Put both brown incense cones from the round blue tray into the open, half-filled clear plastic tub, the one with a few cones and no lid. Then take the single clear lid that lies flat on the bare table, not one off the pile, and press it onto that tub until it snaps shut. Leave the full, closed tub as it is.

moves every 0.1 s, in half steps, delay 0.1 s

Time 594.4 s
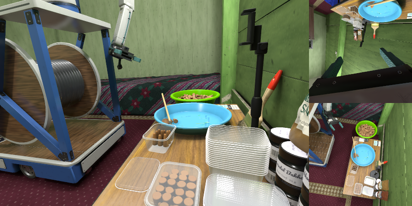C515 R468491479551520417574540555110

hold
R505504496504504499500
R514508491510512497460
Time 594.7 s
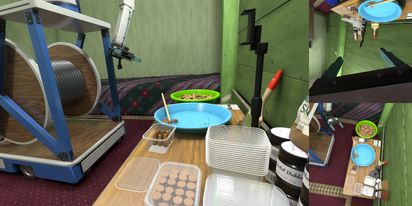C515 R469491479551521416574539554110

R528518483522526495460
R542528474533538492460
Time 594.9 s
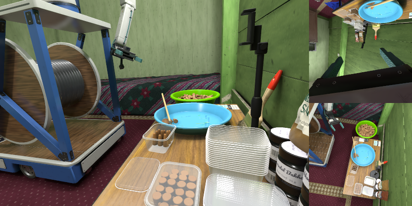C515 R472493477543526414580533550110

R554536466540546487500
R562542463544548482500
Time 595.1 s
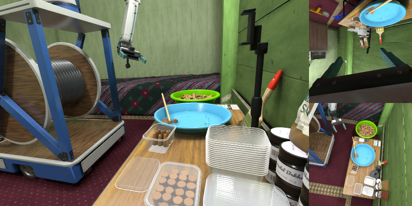C515 R477497473529537412589523539092

R568544463548548478460
R572546464548548478460
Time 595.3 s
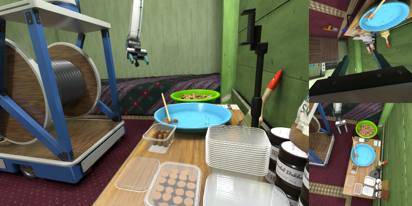C515 R485502469517551416597509525052

R578546462547548476474
R581546464546546473500
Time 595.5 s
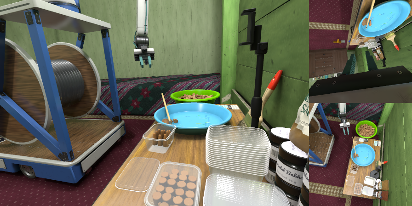C515 R493507465507564423600497506026

R583546463543544471500
R585546464543542471500
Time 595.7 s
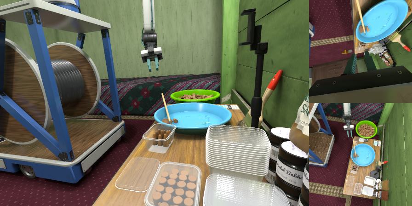C515 R500511461503573431599489492026

R586544466543542469500
R588544466540540468500
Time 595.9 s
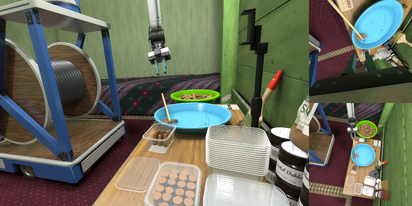C515 R512517456502585447593478469026

R588542466540538468500
R588542466540538468500
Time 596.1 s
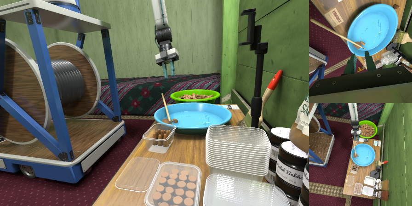C515 R522522452505591459584474452026

R590542465540538468500
R591542464538538469500
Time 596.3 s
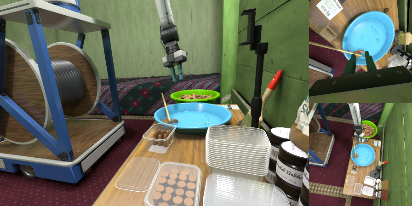C515 R532527448512595472572473436026

R592540466538536469500
R592540466538534469500
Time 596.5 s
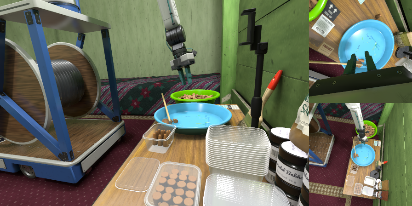C515 R542531444520597484558475423026

R595538463538532467500
R598536464538530467500
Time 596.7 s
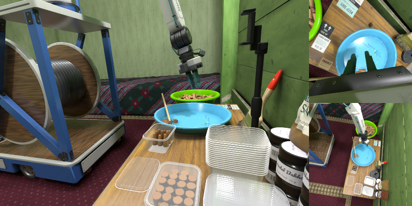C515 R552535440531595494545480413026

R594536466538526467500
R590534465536524468500
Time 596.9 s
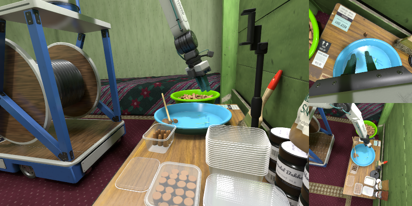C515 R562539436542591504533488406026

R573528472529518472500
R549520482519510479500
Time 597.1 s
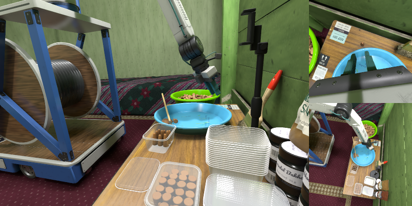C515 R570542432552585510525496403026

R527512491509504489500
R510504499
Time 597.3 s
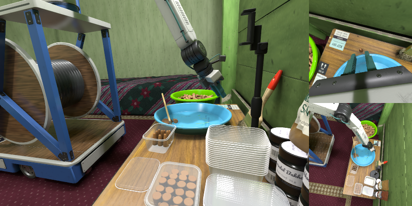C515 R574543431556582512523499403026

hold
hold
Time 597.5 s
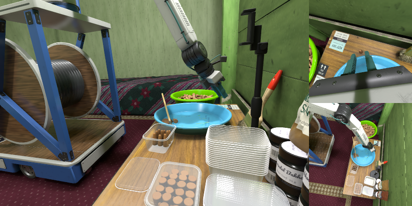C515 R574543431557581512523499403026

R498502501500500500500
hold
hold
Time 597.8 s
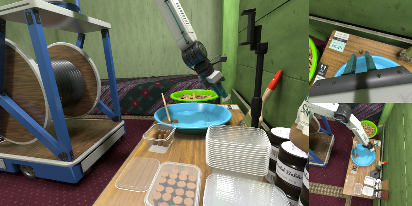C515 R574544431557581512523499403026

R501502502
hold
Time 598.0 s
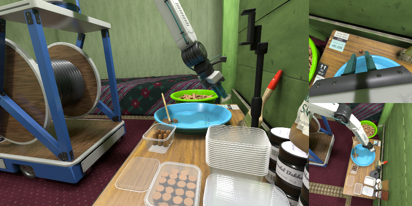C515 R574544431557581512523499403026

hold
R500500500
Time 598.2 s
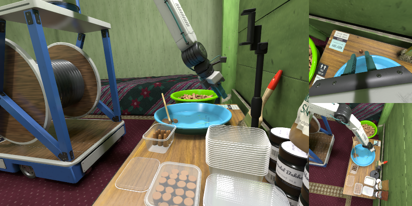C515 R574544431557581512523499403026

R505514503
R514530506502498499500
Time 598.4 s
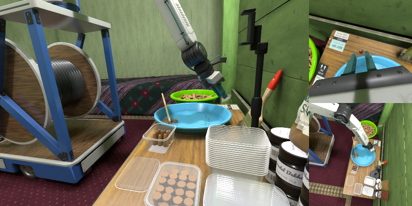C515 R574544431557581512523499403026

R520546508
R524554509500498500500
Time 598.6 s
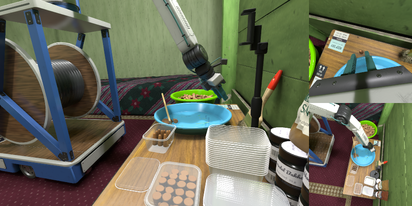C515 R576548432557581514524499403026

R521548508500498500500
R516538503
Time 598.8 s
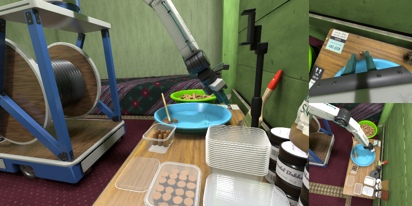C515 R578555433556582514525499403026

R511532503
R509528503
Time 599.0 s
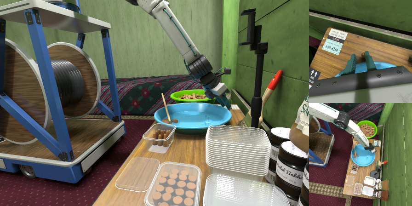C515 R580558433556581514525500403026

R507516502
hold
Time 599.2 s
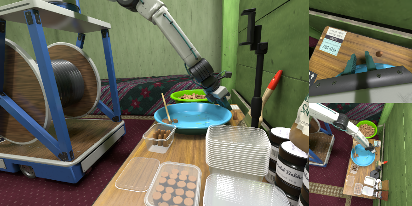C515 R581561433556581514525500403026

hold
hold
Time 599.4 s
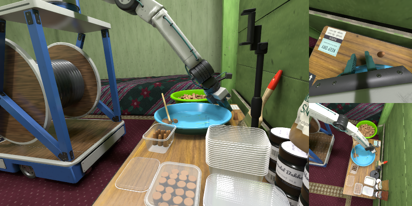C515 R581561433556581514525500403026

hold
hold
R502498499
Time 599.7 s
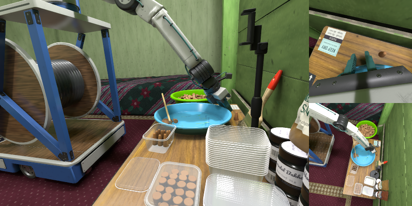C515 R581561433556581514525500403026

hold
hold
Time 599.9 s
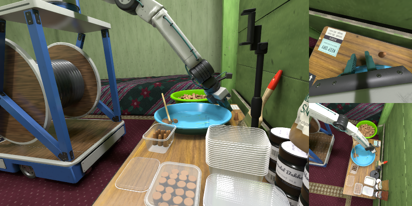C515 R581561433556581514525500403026

hold
R496486495
R493472485502506499500
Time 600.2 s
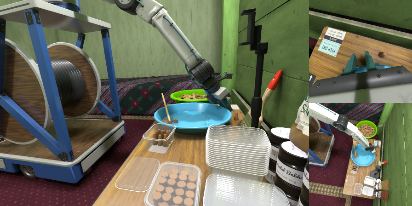C515 R581561433556581514525500403026

R498472467501518496500
R502482453500526494500
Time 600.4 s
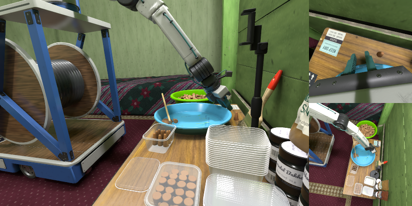C515 R581557431558581513521500402026

R504488446502530493500
R508494447502530493500
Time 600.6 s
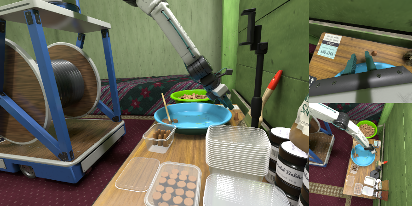C515 R581556425561579506511500401026

R510508459501524496500
R511522475499514498500
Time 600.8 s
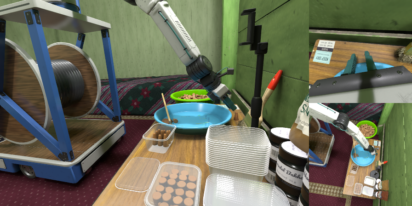C515 R582556420563578500500500400026

R513530487499506498500
R513528496
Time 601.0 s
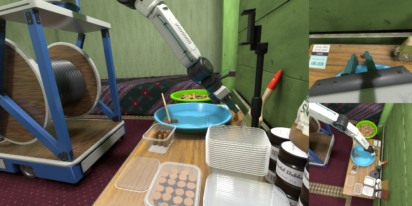C515 R583559418563577498496500400026

R506518498500502500500
hold
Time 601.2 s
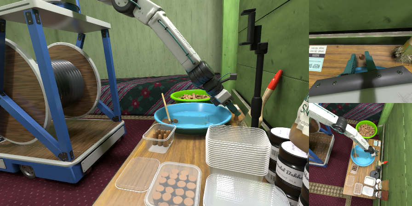C515 R584561417563577497495500400026

hold
hold
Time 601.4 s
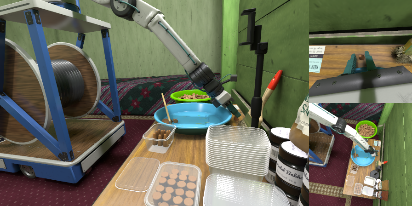C515 R584562417563577497495500400026

R502500499500500500483
hold
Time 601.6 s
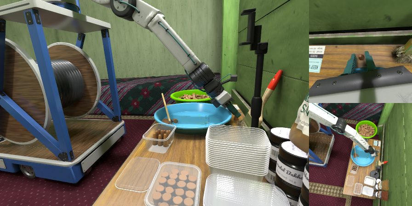C515 R584562417563577497495500400026

hold
hold
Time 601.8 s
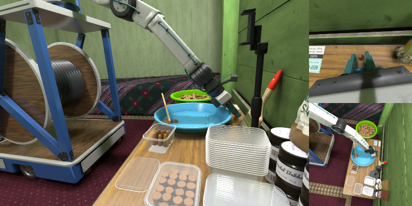C515 R584562417563577497495500400014

hold
hold
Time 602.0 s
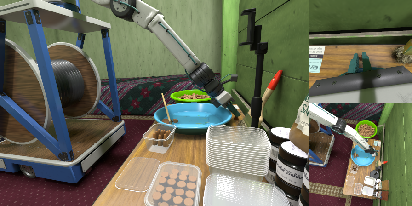C515 R584562417563577497495500400012

R498484501
R494464502
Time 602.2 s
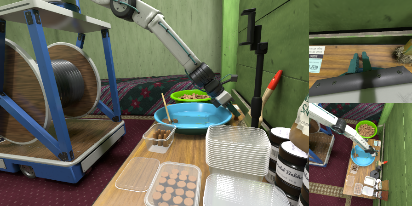C515 R584561417563577497495500400012

R489440499500498500500
R482424497
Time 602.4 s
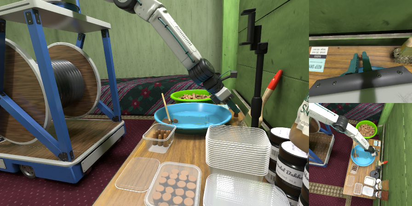C515 R583555417564577497495500400012

R464420486498490501500
R443430472496482501500
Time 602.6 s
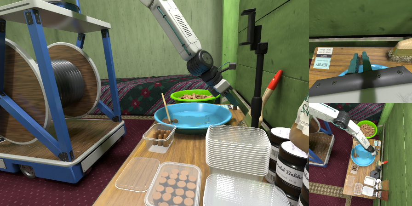C515 R581548417564577498496500400012

R426454459496472501500
R415482452496466501500
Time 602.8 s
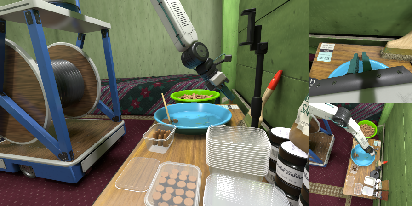C515 R572540412563577503508498400012

R408502448496464501500
R409506445496462501500
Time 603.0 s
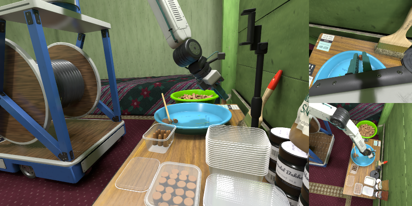C515 R564540407563577508518496402012

R409508445496462501500
R409508445494462502500
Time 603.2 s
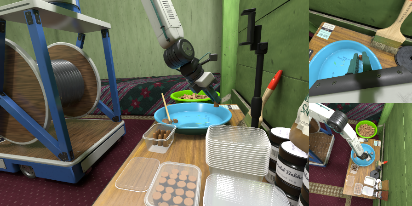C515 R552541400560578518535494407012

R411508445494464502500
R411508445496464501500
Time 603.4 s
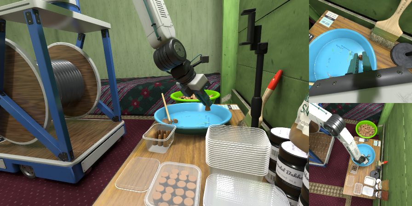C515 R542542394557579524548492413012

R411508445496464501500
R409508445494464502500
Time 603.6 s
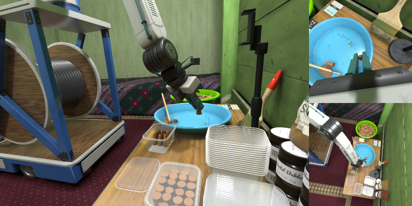C515 R532542388553579531560491420012

R409508445494462502500
R411508445494462502500
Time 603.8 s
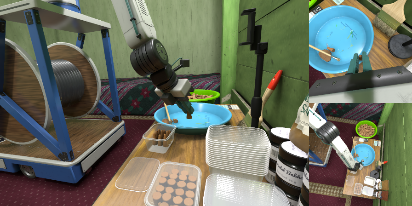C515 R522543382548580536570490430012

R413506446496466501500
R418506449496468501500
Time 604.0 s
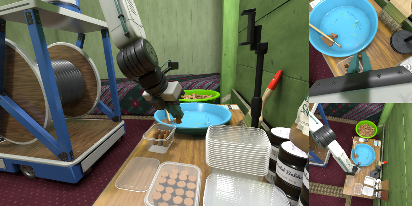C515 R514544378544581540577489438012

R435506460496474501500
R459504476496482501500
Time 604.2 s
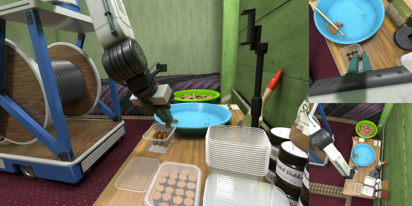C515 R505545372539581543584488447012

R481502487
R494500496500498500500
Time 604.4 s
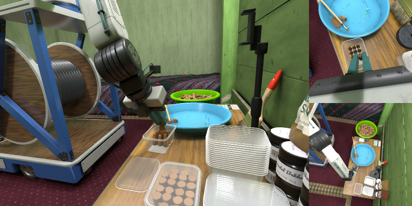C515 R502545370536582544587488452012

hold
hold
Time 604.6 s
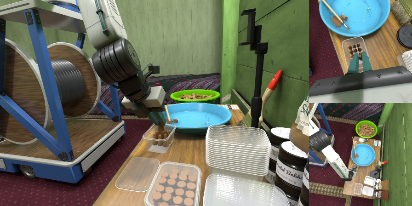C515 R501545370536582545587488452012

R499514498
R499530496498502501500
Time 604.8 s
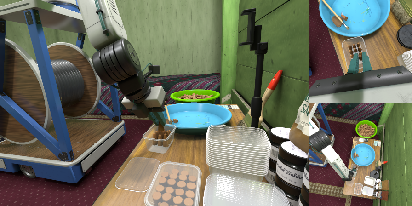C515 R502545370536582545587488452012

R499544498498504501500
R501548497
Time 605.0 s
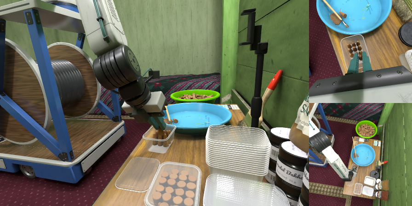C515 R501551369536582544586488451012

R500544500
R500534500
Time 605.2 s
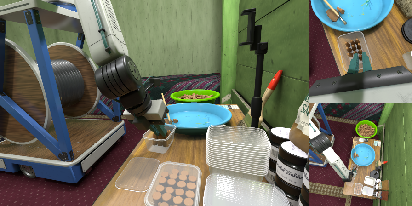C515 R501556369536582544586488451012

R500528500
R500522500
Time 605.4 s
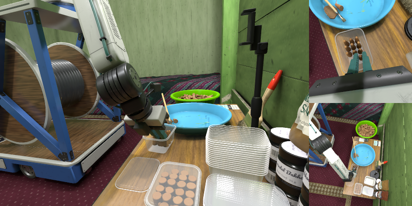C515 R501558369536582544586488451012

R500512500
hold
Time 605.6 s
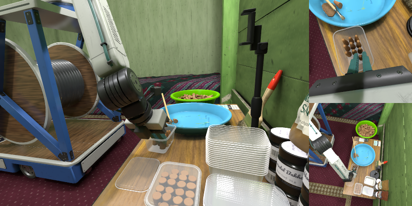C515 R501561369536582543586488451012

hold
hold
R500498500500500500504
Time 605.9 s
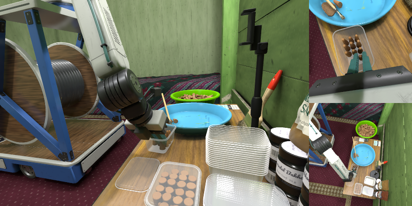C515 R501561369536582543586488451012

hold
hold
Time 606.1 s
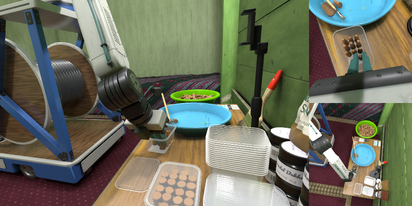C515 R501561369536582543586488451012

hold
hold
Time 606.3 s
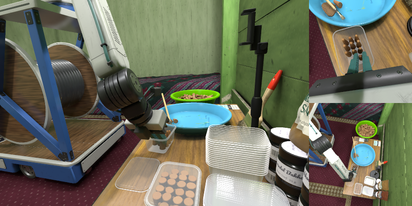C515 R501561369536582543586488451016

hold
hold
R500484500
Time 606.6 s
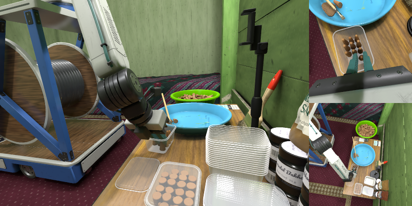C515 R501561369536582543586488451016

R500466500
R501440504499498503500
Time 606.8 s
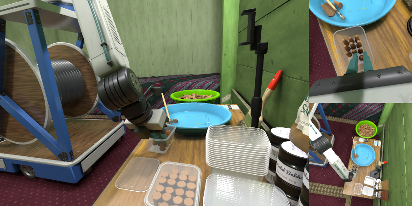C515 R501559370536582543586488451016

R505422515497496505503
R513434540494490514500
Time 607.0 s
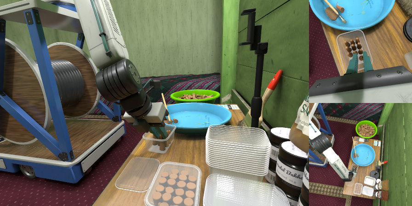C515 R502551370535583543587488452016

R517462566491482524500
R521488577488478527500
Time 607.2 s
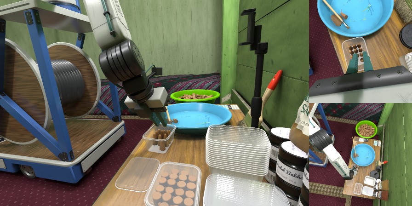C515 R503546374530585542589491454016

R523502579485476524500
R523510579483476520500
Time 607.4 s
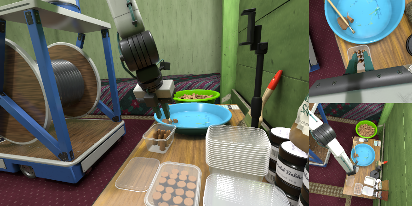C515 R506544384515591539593500464019

R523510579481476519500
R524510576478476517500
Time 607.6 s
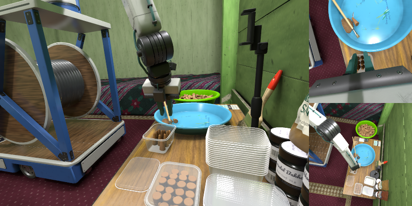C515 R508545391507593536596504471019

R526512574475476514500
R525516572473476509500
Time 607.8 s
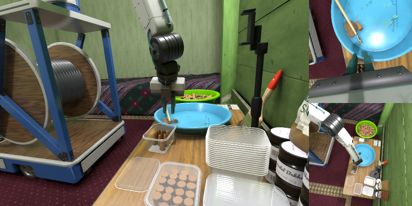C515 R511546401496597526598509481019

R526520569472478505500
R525524565473478502500
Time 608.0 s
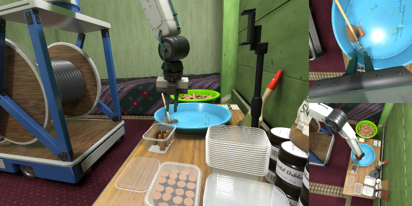C515 R514548409491598515599510489019

R523526558475480500500
R518522543481486500500
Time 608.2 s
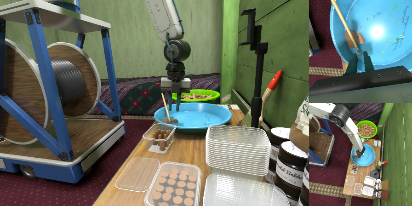C515 R517551416490599504599510496019

R512514525487492498500
R506506511
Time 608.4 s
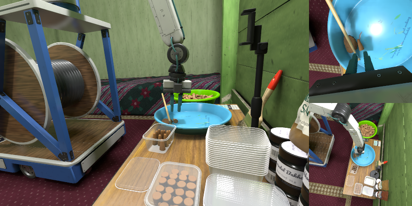C515 R519553420490599497599510500019

hold
hold
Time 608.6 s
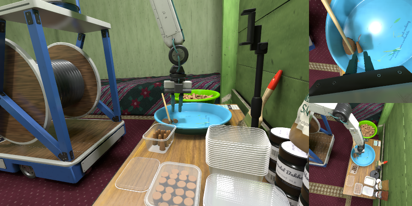C515 R519554421491599495600509501019

R497506503497496499500
R495514504494492496500
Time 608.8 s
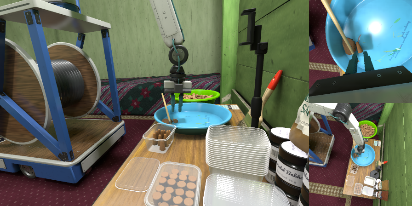C515 R519554421491599495600509501019

R494524506494490494500
R492532509494490494500
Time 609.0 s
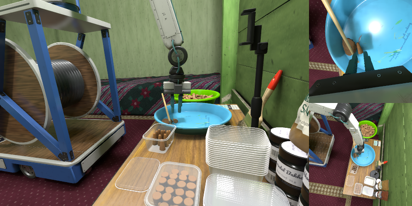C515 R519556422493599492600507504019

R493534511494492496500
R497530509497496497500
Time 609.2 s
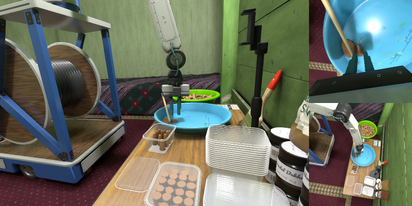C515 R518560423495599490600505508019

R497528509
R499522509
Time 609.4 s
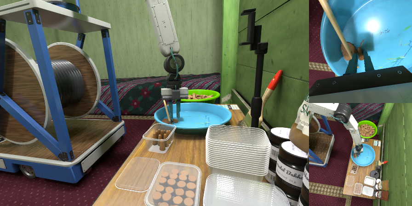C515 R517563424496599489599505509019

R498514507
hold
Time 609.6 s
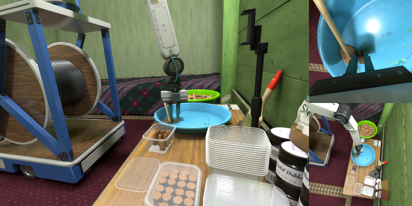C515 R517565425496599489599505509019

hold
hold
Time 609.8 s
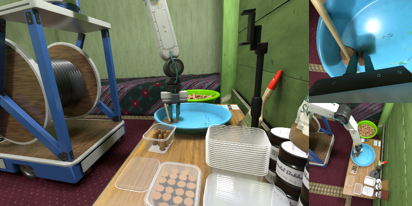C515 R517566425496599489599505509019

hold
hold
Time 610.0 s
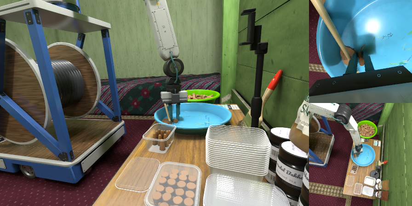C515 R517566425496599489599505509019

hold
R500500500500500500493
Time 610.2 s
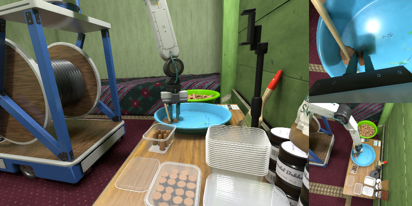C515 R517566425496599489599505509019

hold
hold
hold
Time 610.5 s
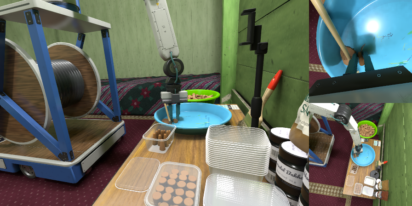C515 R517566425496599489599505509014

hold
hold
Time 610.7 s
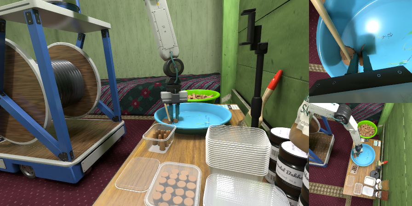C515 R517566425496599489599505509014

hold
hold
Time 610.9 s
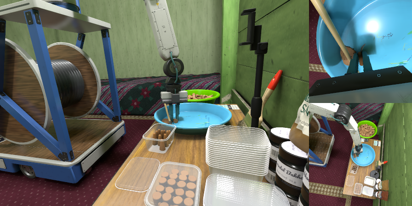C515 R517566425496599489599505509014

R501484497
R503464495
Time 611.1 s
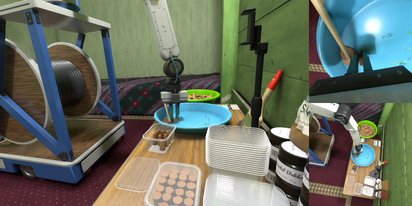C515 R517566425496599489599505509014

R503438491
R500420485505502503500
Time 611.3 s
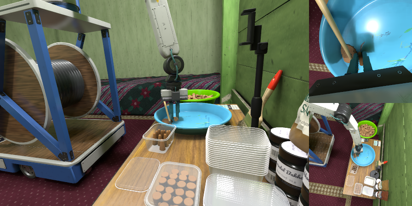C515 R518562424497599489599504509014

R493420471514508506500
R484436457521512508500
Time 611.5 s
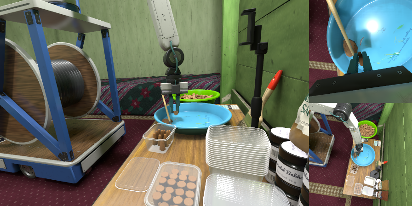C515 R517551422495600492600505508014

R477464449528516508500
R472488446530518509500
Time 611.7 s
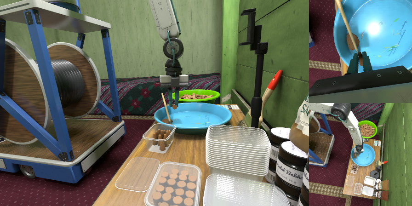C515 R515545416492600501600508503014

R472500446532520507500
R474502445530520503500
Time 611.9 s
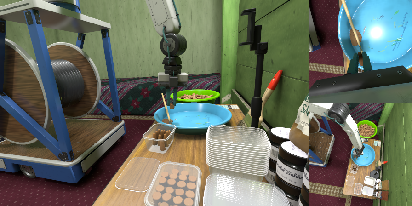C515 R512544411490599514599511497014

R473502442530522501500
R472504440530522501500
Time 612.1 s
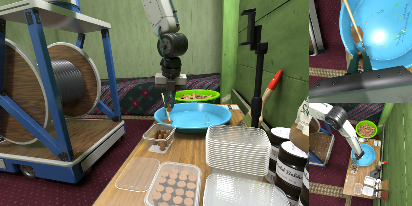C515 R509545404491596526599512490014

R473502437528522497500
R473502435527524493500
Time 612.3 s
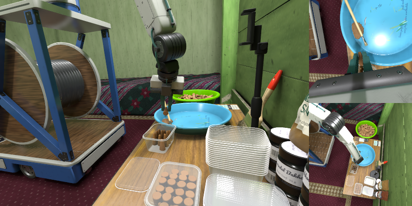C515 R507545399493594534598513485014

R472502431527524491500
R474502431524524490500
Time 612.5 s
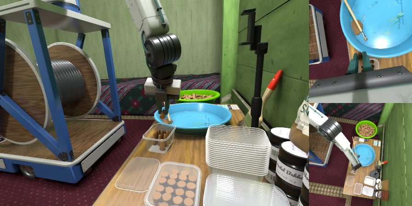C515 R504545392499589545597513477014

R474502431521524487500
R475500435519520486500
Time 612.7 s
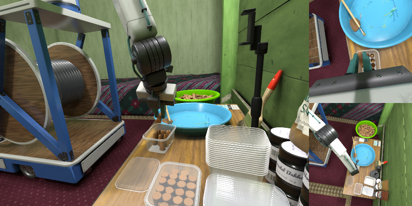C515 R501545384507585553595512470014

R482500449513516489500
R490500468508510493500
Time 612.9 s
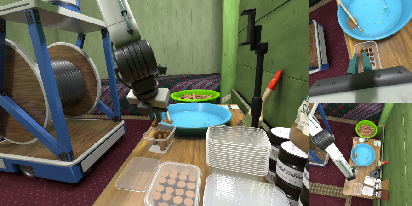C515 R498545377516580558592509463014

R494500483
R498502494501502497500
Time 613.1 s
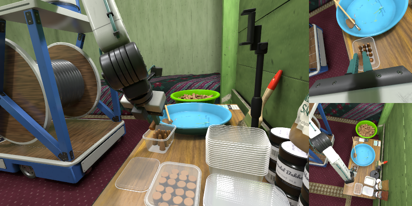C515 R496545373521577560591507459014

hold
hold
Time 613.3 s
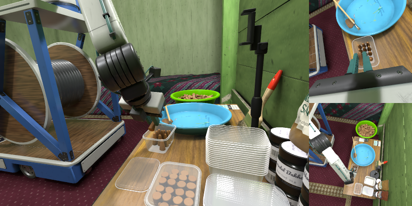C515 R496545372522577560591507459014

R500512500
R500526500
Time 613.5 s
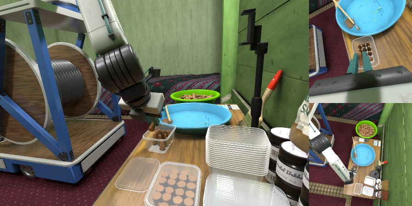C515 R496546372522577560591507458014

R499540503
R501546502
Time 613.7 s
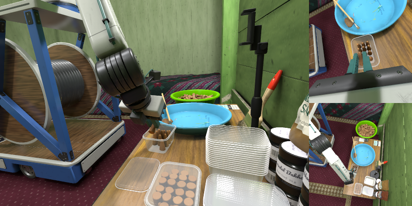C515 R496549372522577560591507459014

R501544502
R500534500
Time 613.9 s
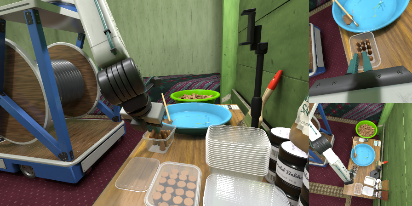C515 R496555373521577560591507459014

R499526498
R499520498
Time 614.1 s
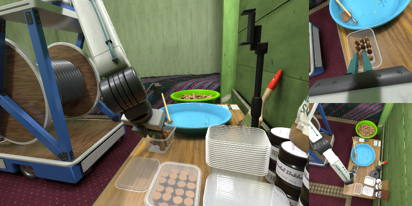C515 R496558373521577560591507459014

R500512500
hold
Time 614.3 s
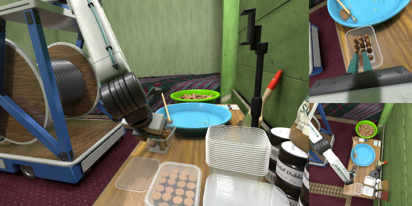C515 R496560372522577560591507459014

hold
hold
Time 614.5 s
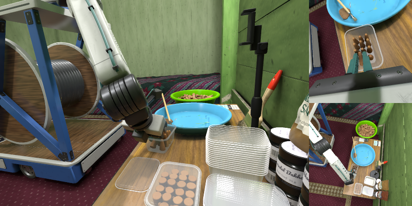C515 R496560372522577560591507459014

R500500500500500500504
hold
hold
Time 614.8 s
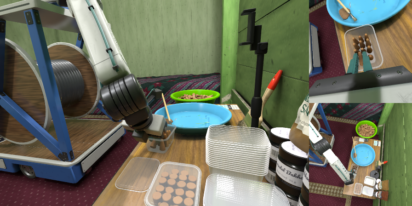C515 R496560372522577560591507459014

hold
hold
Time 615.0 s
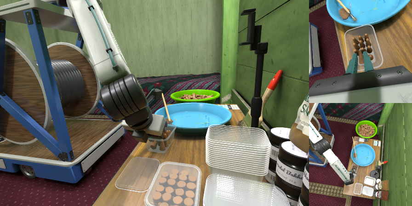C515 R496560372522577560591507459018

hold
R500484500
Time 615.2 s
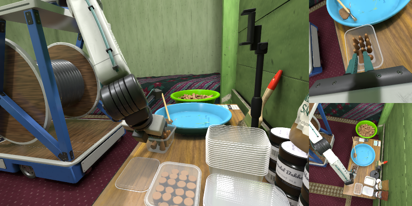C515 R496560372522577560591507459018

R500464500
R501438497500504500500
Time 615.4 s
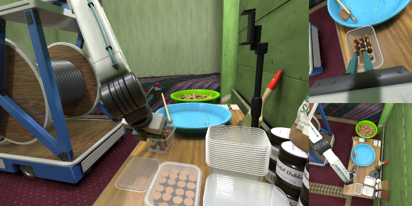C515 R496558372522577560591507458018

R499422498499510504540
R499436490497530511540
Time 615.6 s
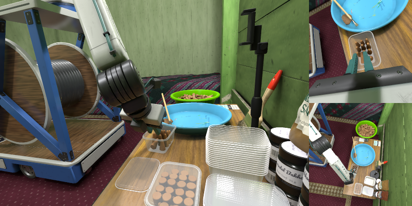C515 R496548372523577559589508455018

R498464482498552520540
R497488478497562524540
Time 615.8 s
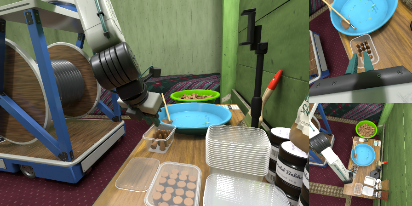C515 R496544370528580553578513439039

R496502476497566524540
R495508477497568522540
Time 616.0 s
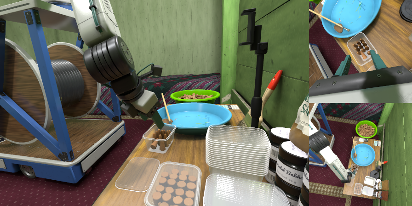C515 R495544368533583545559519421079

R494508475495566523526
R494508475495566523500
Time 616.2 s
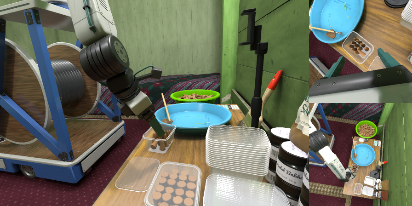C515 R495545365536587534535522409105

R494508475494568521500
R494508475493568519500
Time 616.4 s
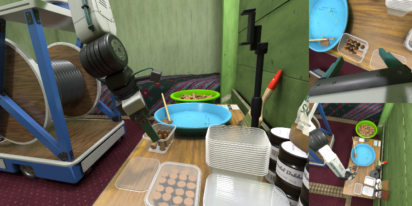C515 R494546363536589526515522404105

R492508475493566519500
R491508473493566517500
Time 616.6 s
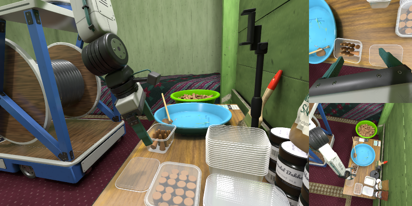C515 R493547360535592515488520403105

R491508473490568516500
R490508474488568514500
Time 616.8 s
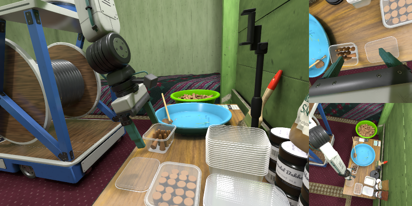C515 R492548357532595503462516409105

R490506474487568513500
R488506475487568511500
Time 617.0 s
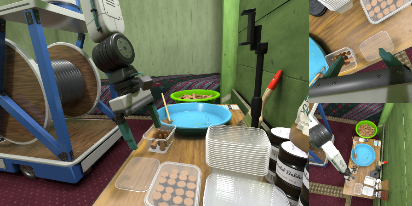C515 R491549353524596489434508426105

R487506473484568509500
R488506475481568506500
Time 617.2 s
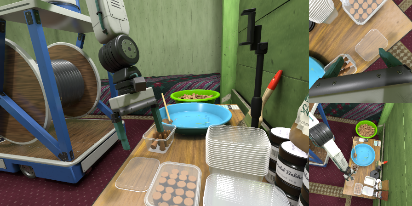C515 R489549350516596478416501445105

R488506475478568503500
R490504474475566502500
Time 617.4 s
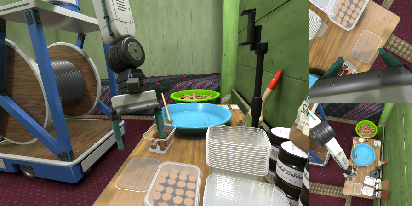C515 R488550348510595470407498463105

R488504475475566500500
R486504477473562496500
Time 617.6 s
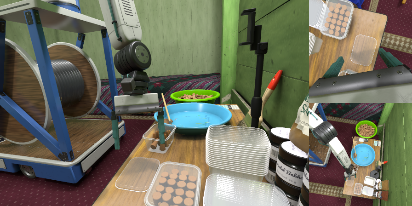C515 R486550345498590457400495495105

R488502481475554495500
R493500485480540496500
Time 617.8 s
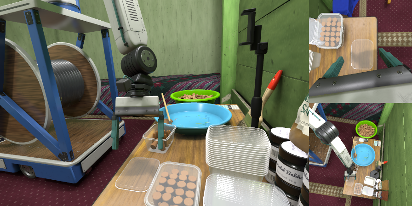C515 R485551343490586450401498516105

R495502491487526498500
R498500494493512498500
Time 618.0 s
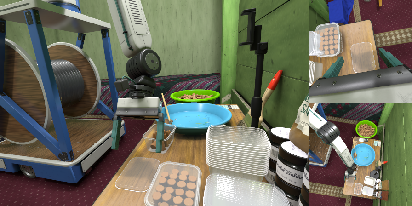C515 R484551342485583447404500527105

hold
R500500500500500500500
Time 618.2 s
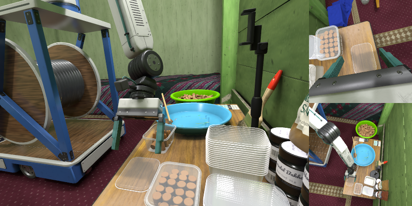C515 R484551341485583446404500528105

hold
hold
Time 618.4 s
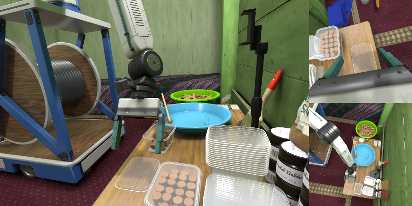C515 R484551341484583446404500528105

R500514500
R500528500
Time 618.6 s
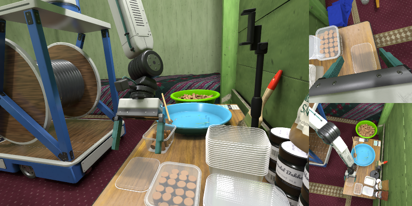C515 R484552341484583446404500528105

R498540501
R499546498
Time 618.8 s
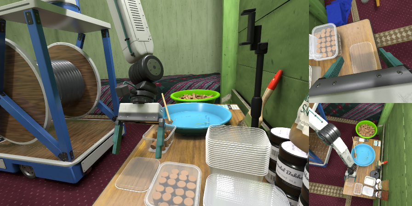C515 R484555341484583446404500528105

R499542498500498500500
R502532499
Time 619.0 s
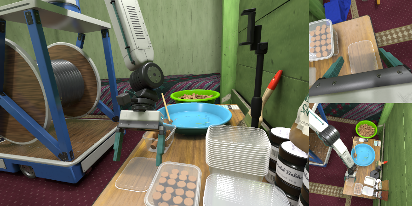C515 R484561341484583447404500528105

R502524499
R501522502
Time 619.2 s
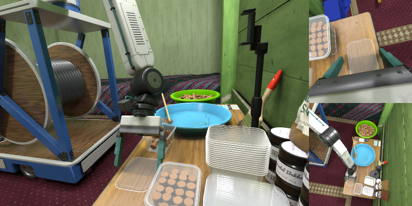C515 R484564341485583446404500528105

R500512500
R500504500
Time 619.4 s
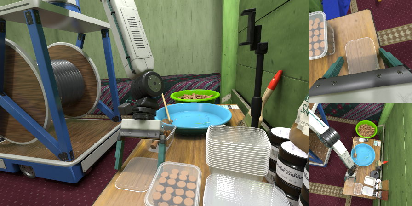C515 R484566341485583446404500528105

hold
hold
R500500500500500500484
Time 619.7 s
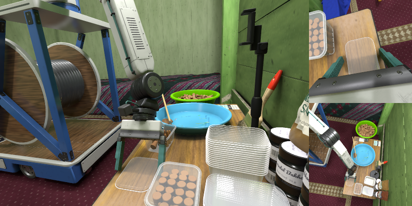C515 R484566341485583446404500528105

hold
hold
hold
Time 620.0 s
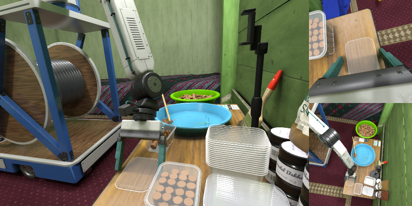C515 R484566341485583446404500528090

hold
hold
R500482500
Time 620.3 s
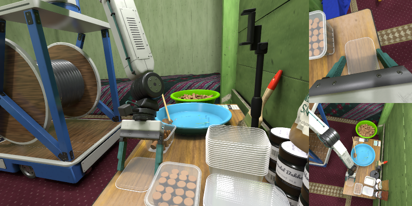C515 R484566341485583446404500528091

R500462500
R502436499
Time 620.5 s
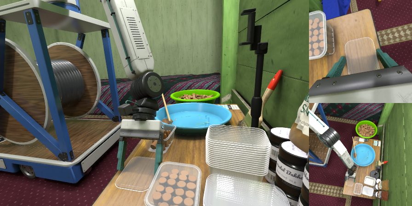C515 R484563341485583446404500528091

R502418508500502500500
R515424533500504500500
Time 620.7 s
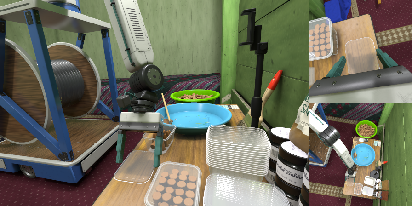C515 R484558341485583446404500527091

R528446562501508502500
R537476583501510502500
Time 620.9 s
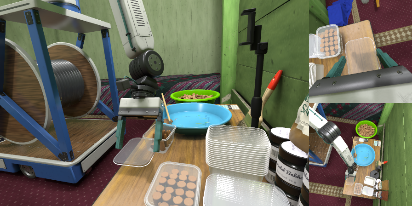C515 R486548346484583447404500529091

R540498592501512502500
R541508594500512500500
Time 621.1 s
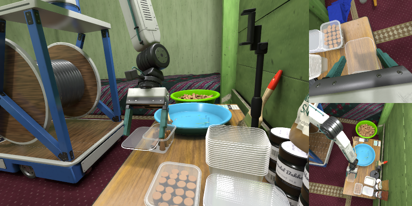C515 R490546353482583447405500532091

R540510586500510500500
R529508564500508500500
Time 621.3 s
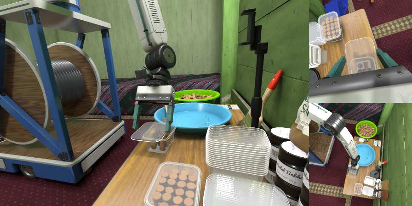C515 R496547366479583448407500537091

R519504540
R509502520500502500500
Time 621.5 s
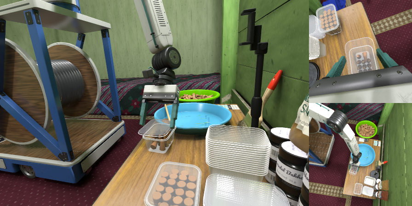C515 R499548372478583448408500540091

hold
hold
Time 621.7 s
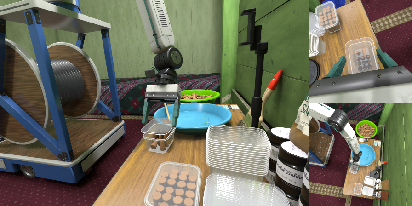C515 R499548374477583449408500540091

hold
R500508500
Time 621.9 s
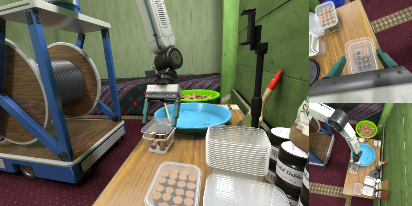C515 R499548374477583449408500540091

R500514500
R500516500
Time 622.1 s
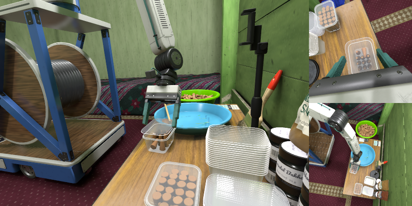C515 R499550374477583449408500540091

R502516499
R502514499
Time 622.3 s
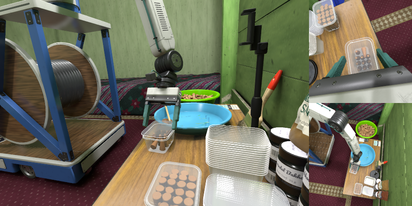C515 R499552374477583449408500540091

R500512500
hold
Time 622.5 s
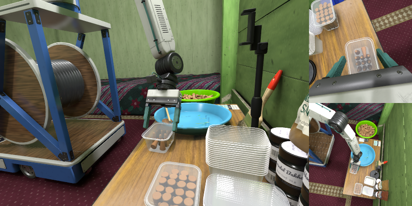C515 R500553374477583449408500540091

hold
hold
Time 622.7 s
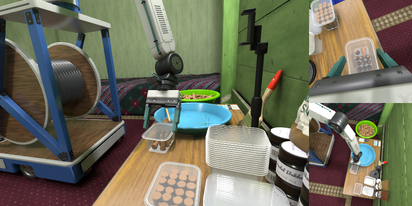C515 R500553374477583448408500540091

R500502500502498499508
hold
R498502501500500500500
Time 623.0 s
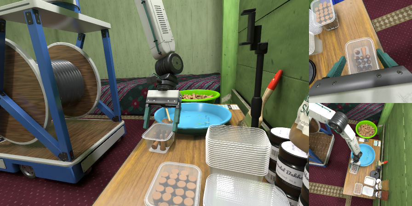C515 R500553374478583449408500540091

hold
hold
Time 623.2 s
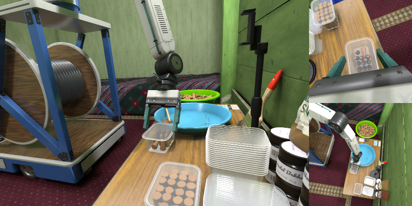C515 R499553374478583449408500540099

hold
R500496500
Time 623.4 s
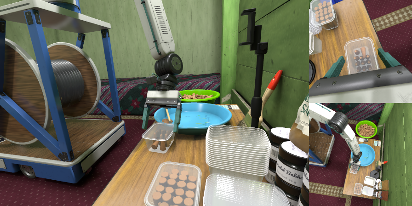C515 R499553374478583449408500540099

R500486500
R500484500500500500471
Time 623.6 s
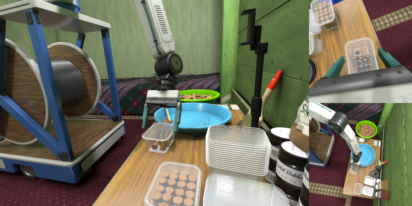C515 R499552374478583449408500540099

hold
R500498500
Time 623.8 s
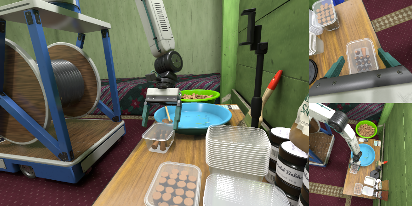C515 R499551374478583449408500540099

hold
hold
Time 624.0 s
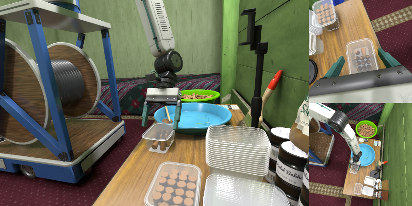C515 R499551374478583449408500540070

hold
R500502500
R500506500
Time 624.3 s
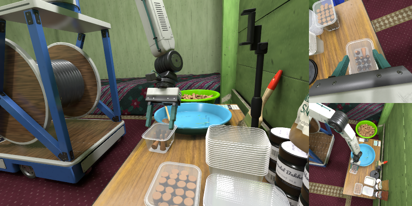C515 R499551374478583449408500540070

R500510500
R500512500
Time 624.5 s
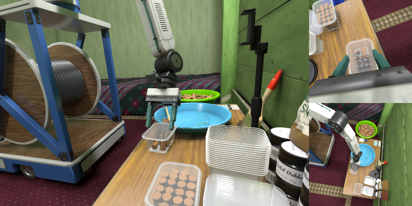C515 R499552374478583449408500540070

R500514500
R498520501
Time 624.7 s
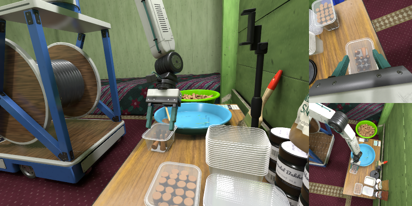C515 R500552373478583449408500540070

R498522501
hold
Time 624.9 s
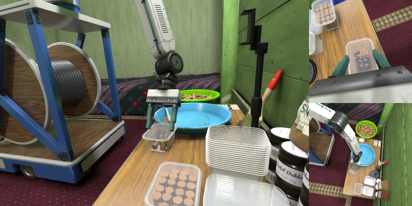C515 R500552374477583448408500540070

hold
R498510501
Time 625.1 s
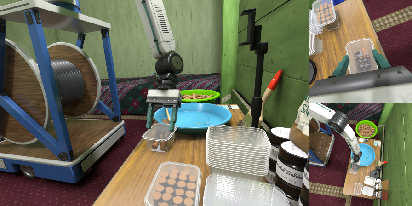C515 R500552374477582448408500540070

R498502501
R498496501
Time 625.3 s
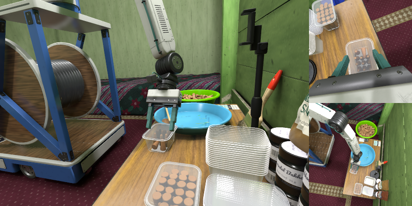C515 R500552374478583448408500540070

R498492501502500499530
hold
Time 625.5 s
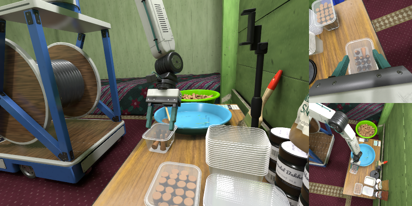C515 R500551374478583449408500540070

hold
hold
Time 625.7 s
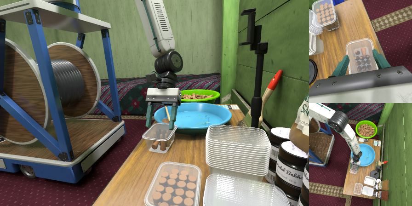C515 R500551374478583449408500540082

hold
hold
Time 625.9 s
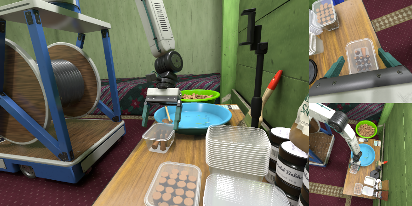C515 R499551374478583449408500540100

R500500500
R500508500
R500514500500500500489
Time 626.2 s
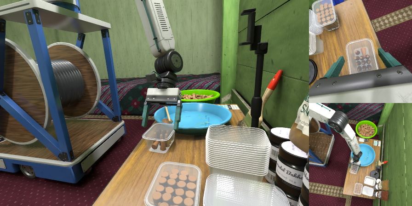C515 R500552374478583449408500540100

R500510500
hold
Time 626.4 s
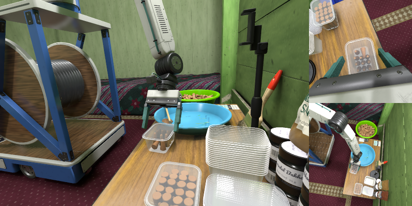C515 R499553374478583449408500540100

R500500500
hold
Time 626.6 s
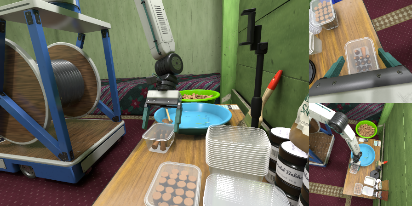C515 R500553374478583449408500540090

hold
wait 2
R500496500
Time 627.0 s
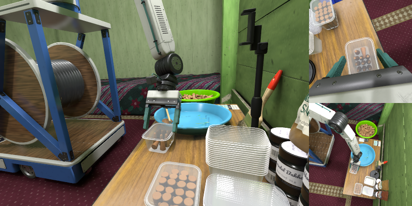C515 R499553374478583449408500540091

R500494500
R500492500
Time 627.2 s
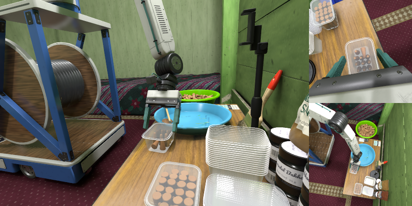C515 R499553374478583449408500540091

R500492500
R500494500
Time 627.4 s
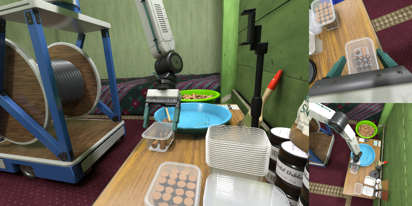C515 R500552374478583449408500540091

hold
hold
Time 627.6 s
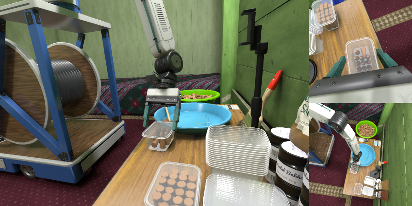C515 R499551374478583449408500540091

R500504500
R500508500
R500508500
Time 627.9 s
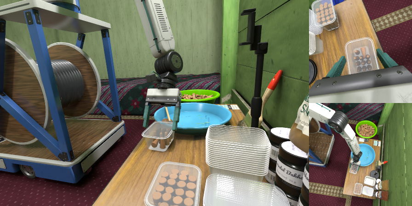C515 R499552374478583449408500540091

R500504500
R500502500
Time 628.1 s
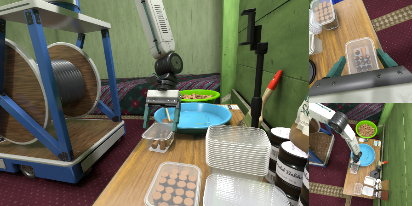C515 R499553374478583449408500540091

hold
hold
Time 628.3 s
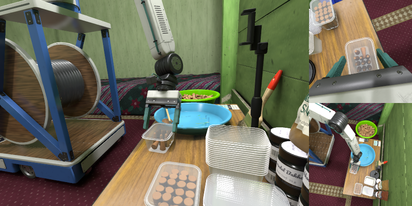C515 R499553374478583449408500540091

R500500500500500500513
hold
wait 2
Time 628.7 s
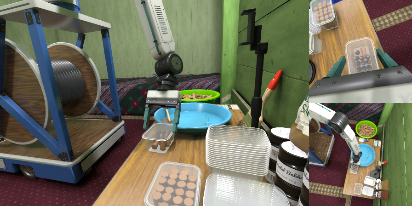C515 R499553374478583449408500540104

R500498500
R500488500
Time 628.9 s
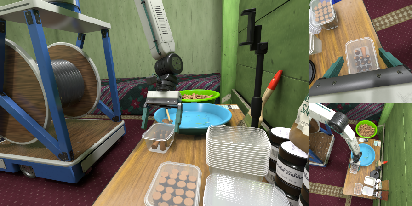C515 R499553374478583449408500540104

R500474500
R499452503
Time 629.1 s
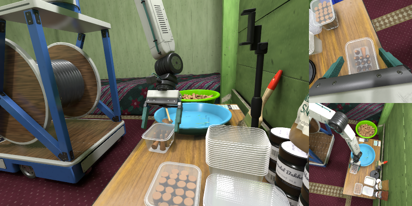C515 R499551374478583449408500540104

R496432508
R494420514
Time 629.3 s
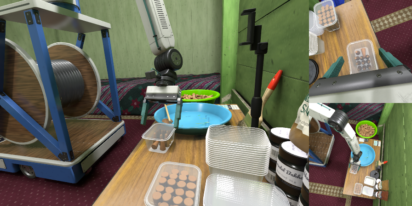C515 R499547374478583449408500540104

R490416522
R487420525
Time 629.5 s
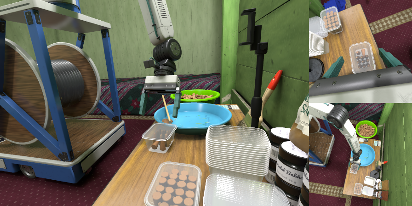C515 R499536376478583449408500540104

R486430523
R491450518
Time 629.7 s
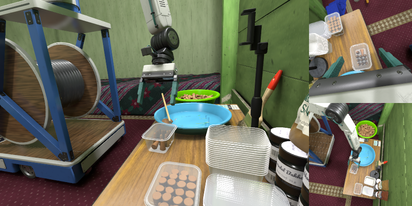C515 R497528379478583449408500540104

R495468512
R497486505
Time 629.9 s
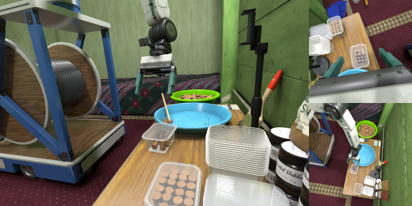C515 R496523381478583449408500540104

hold
R500500500
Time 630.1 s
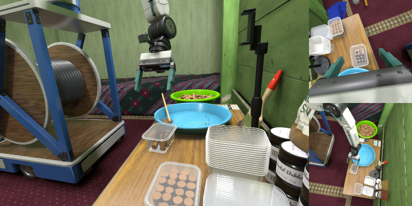C515 R496522381478583449408500540104

hold
hold
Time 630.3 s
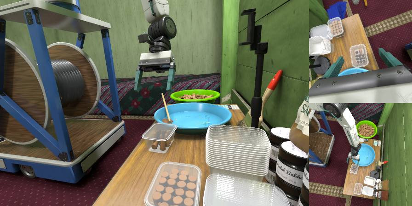C515 R496522381478583449408500540104

hold
hold
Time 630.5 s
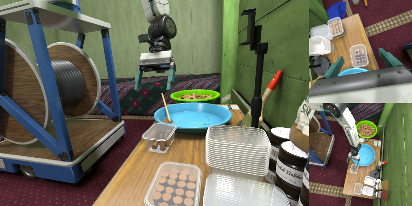C515 R496522381478583449408500540104

hold
hold
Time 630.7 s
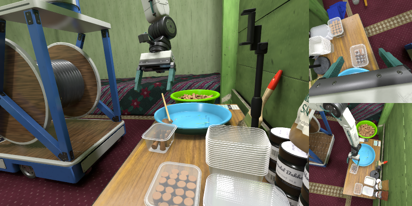C515 R496522381478583449408500540104

hold
hold
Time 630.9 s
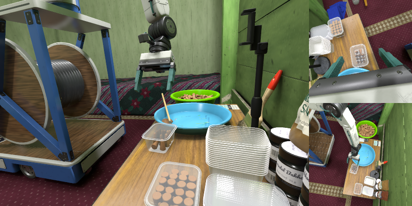C515 R496522381478583449408500540104

done
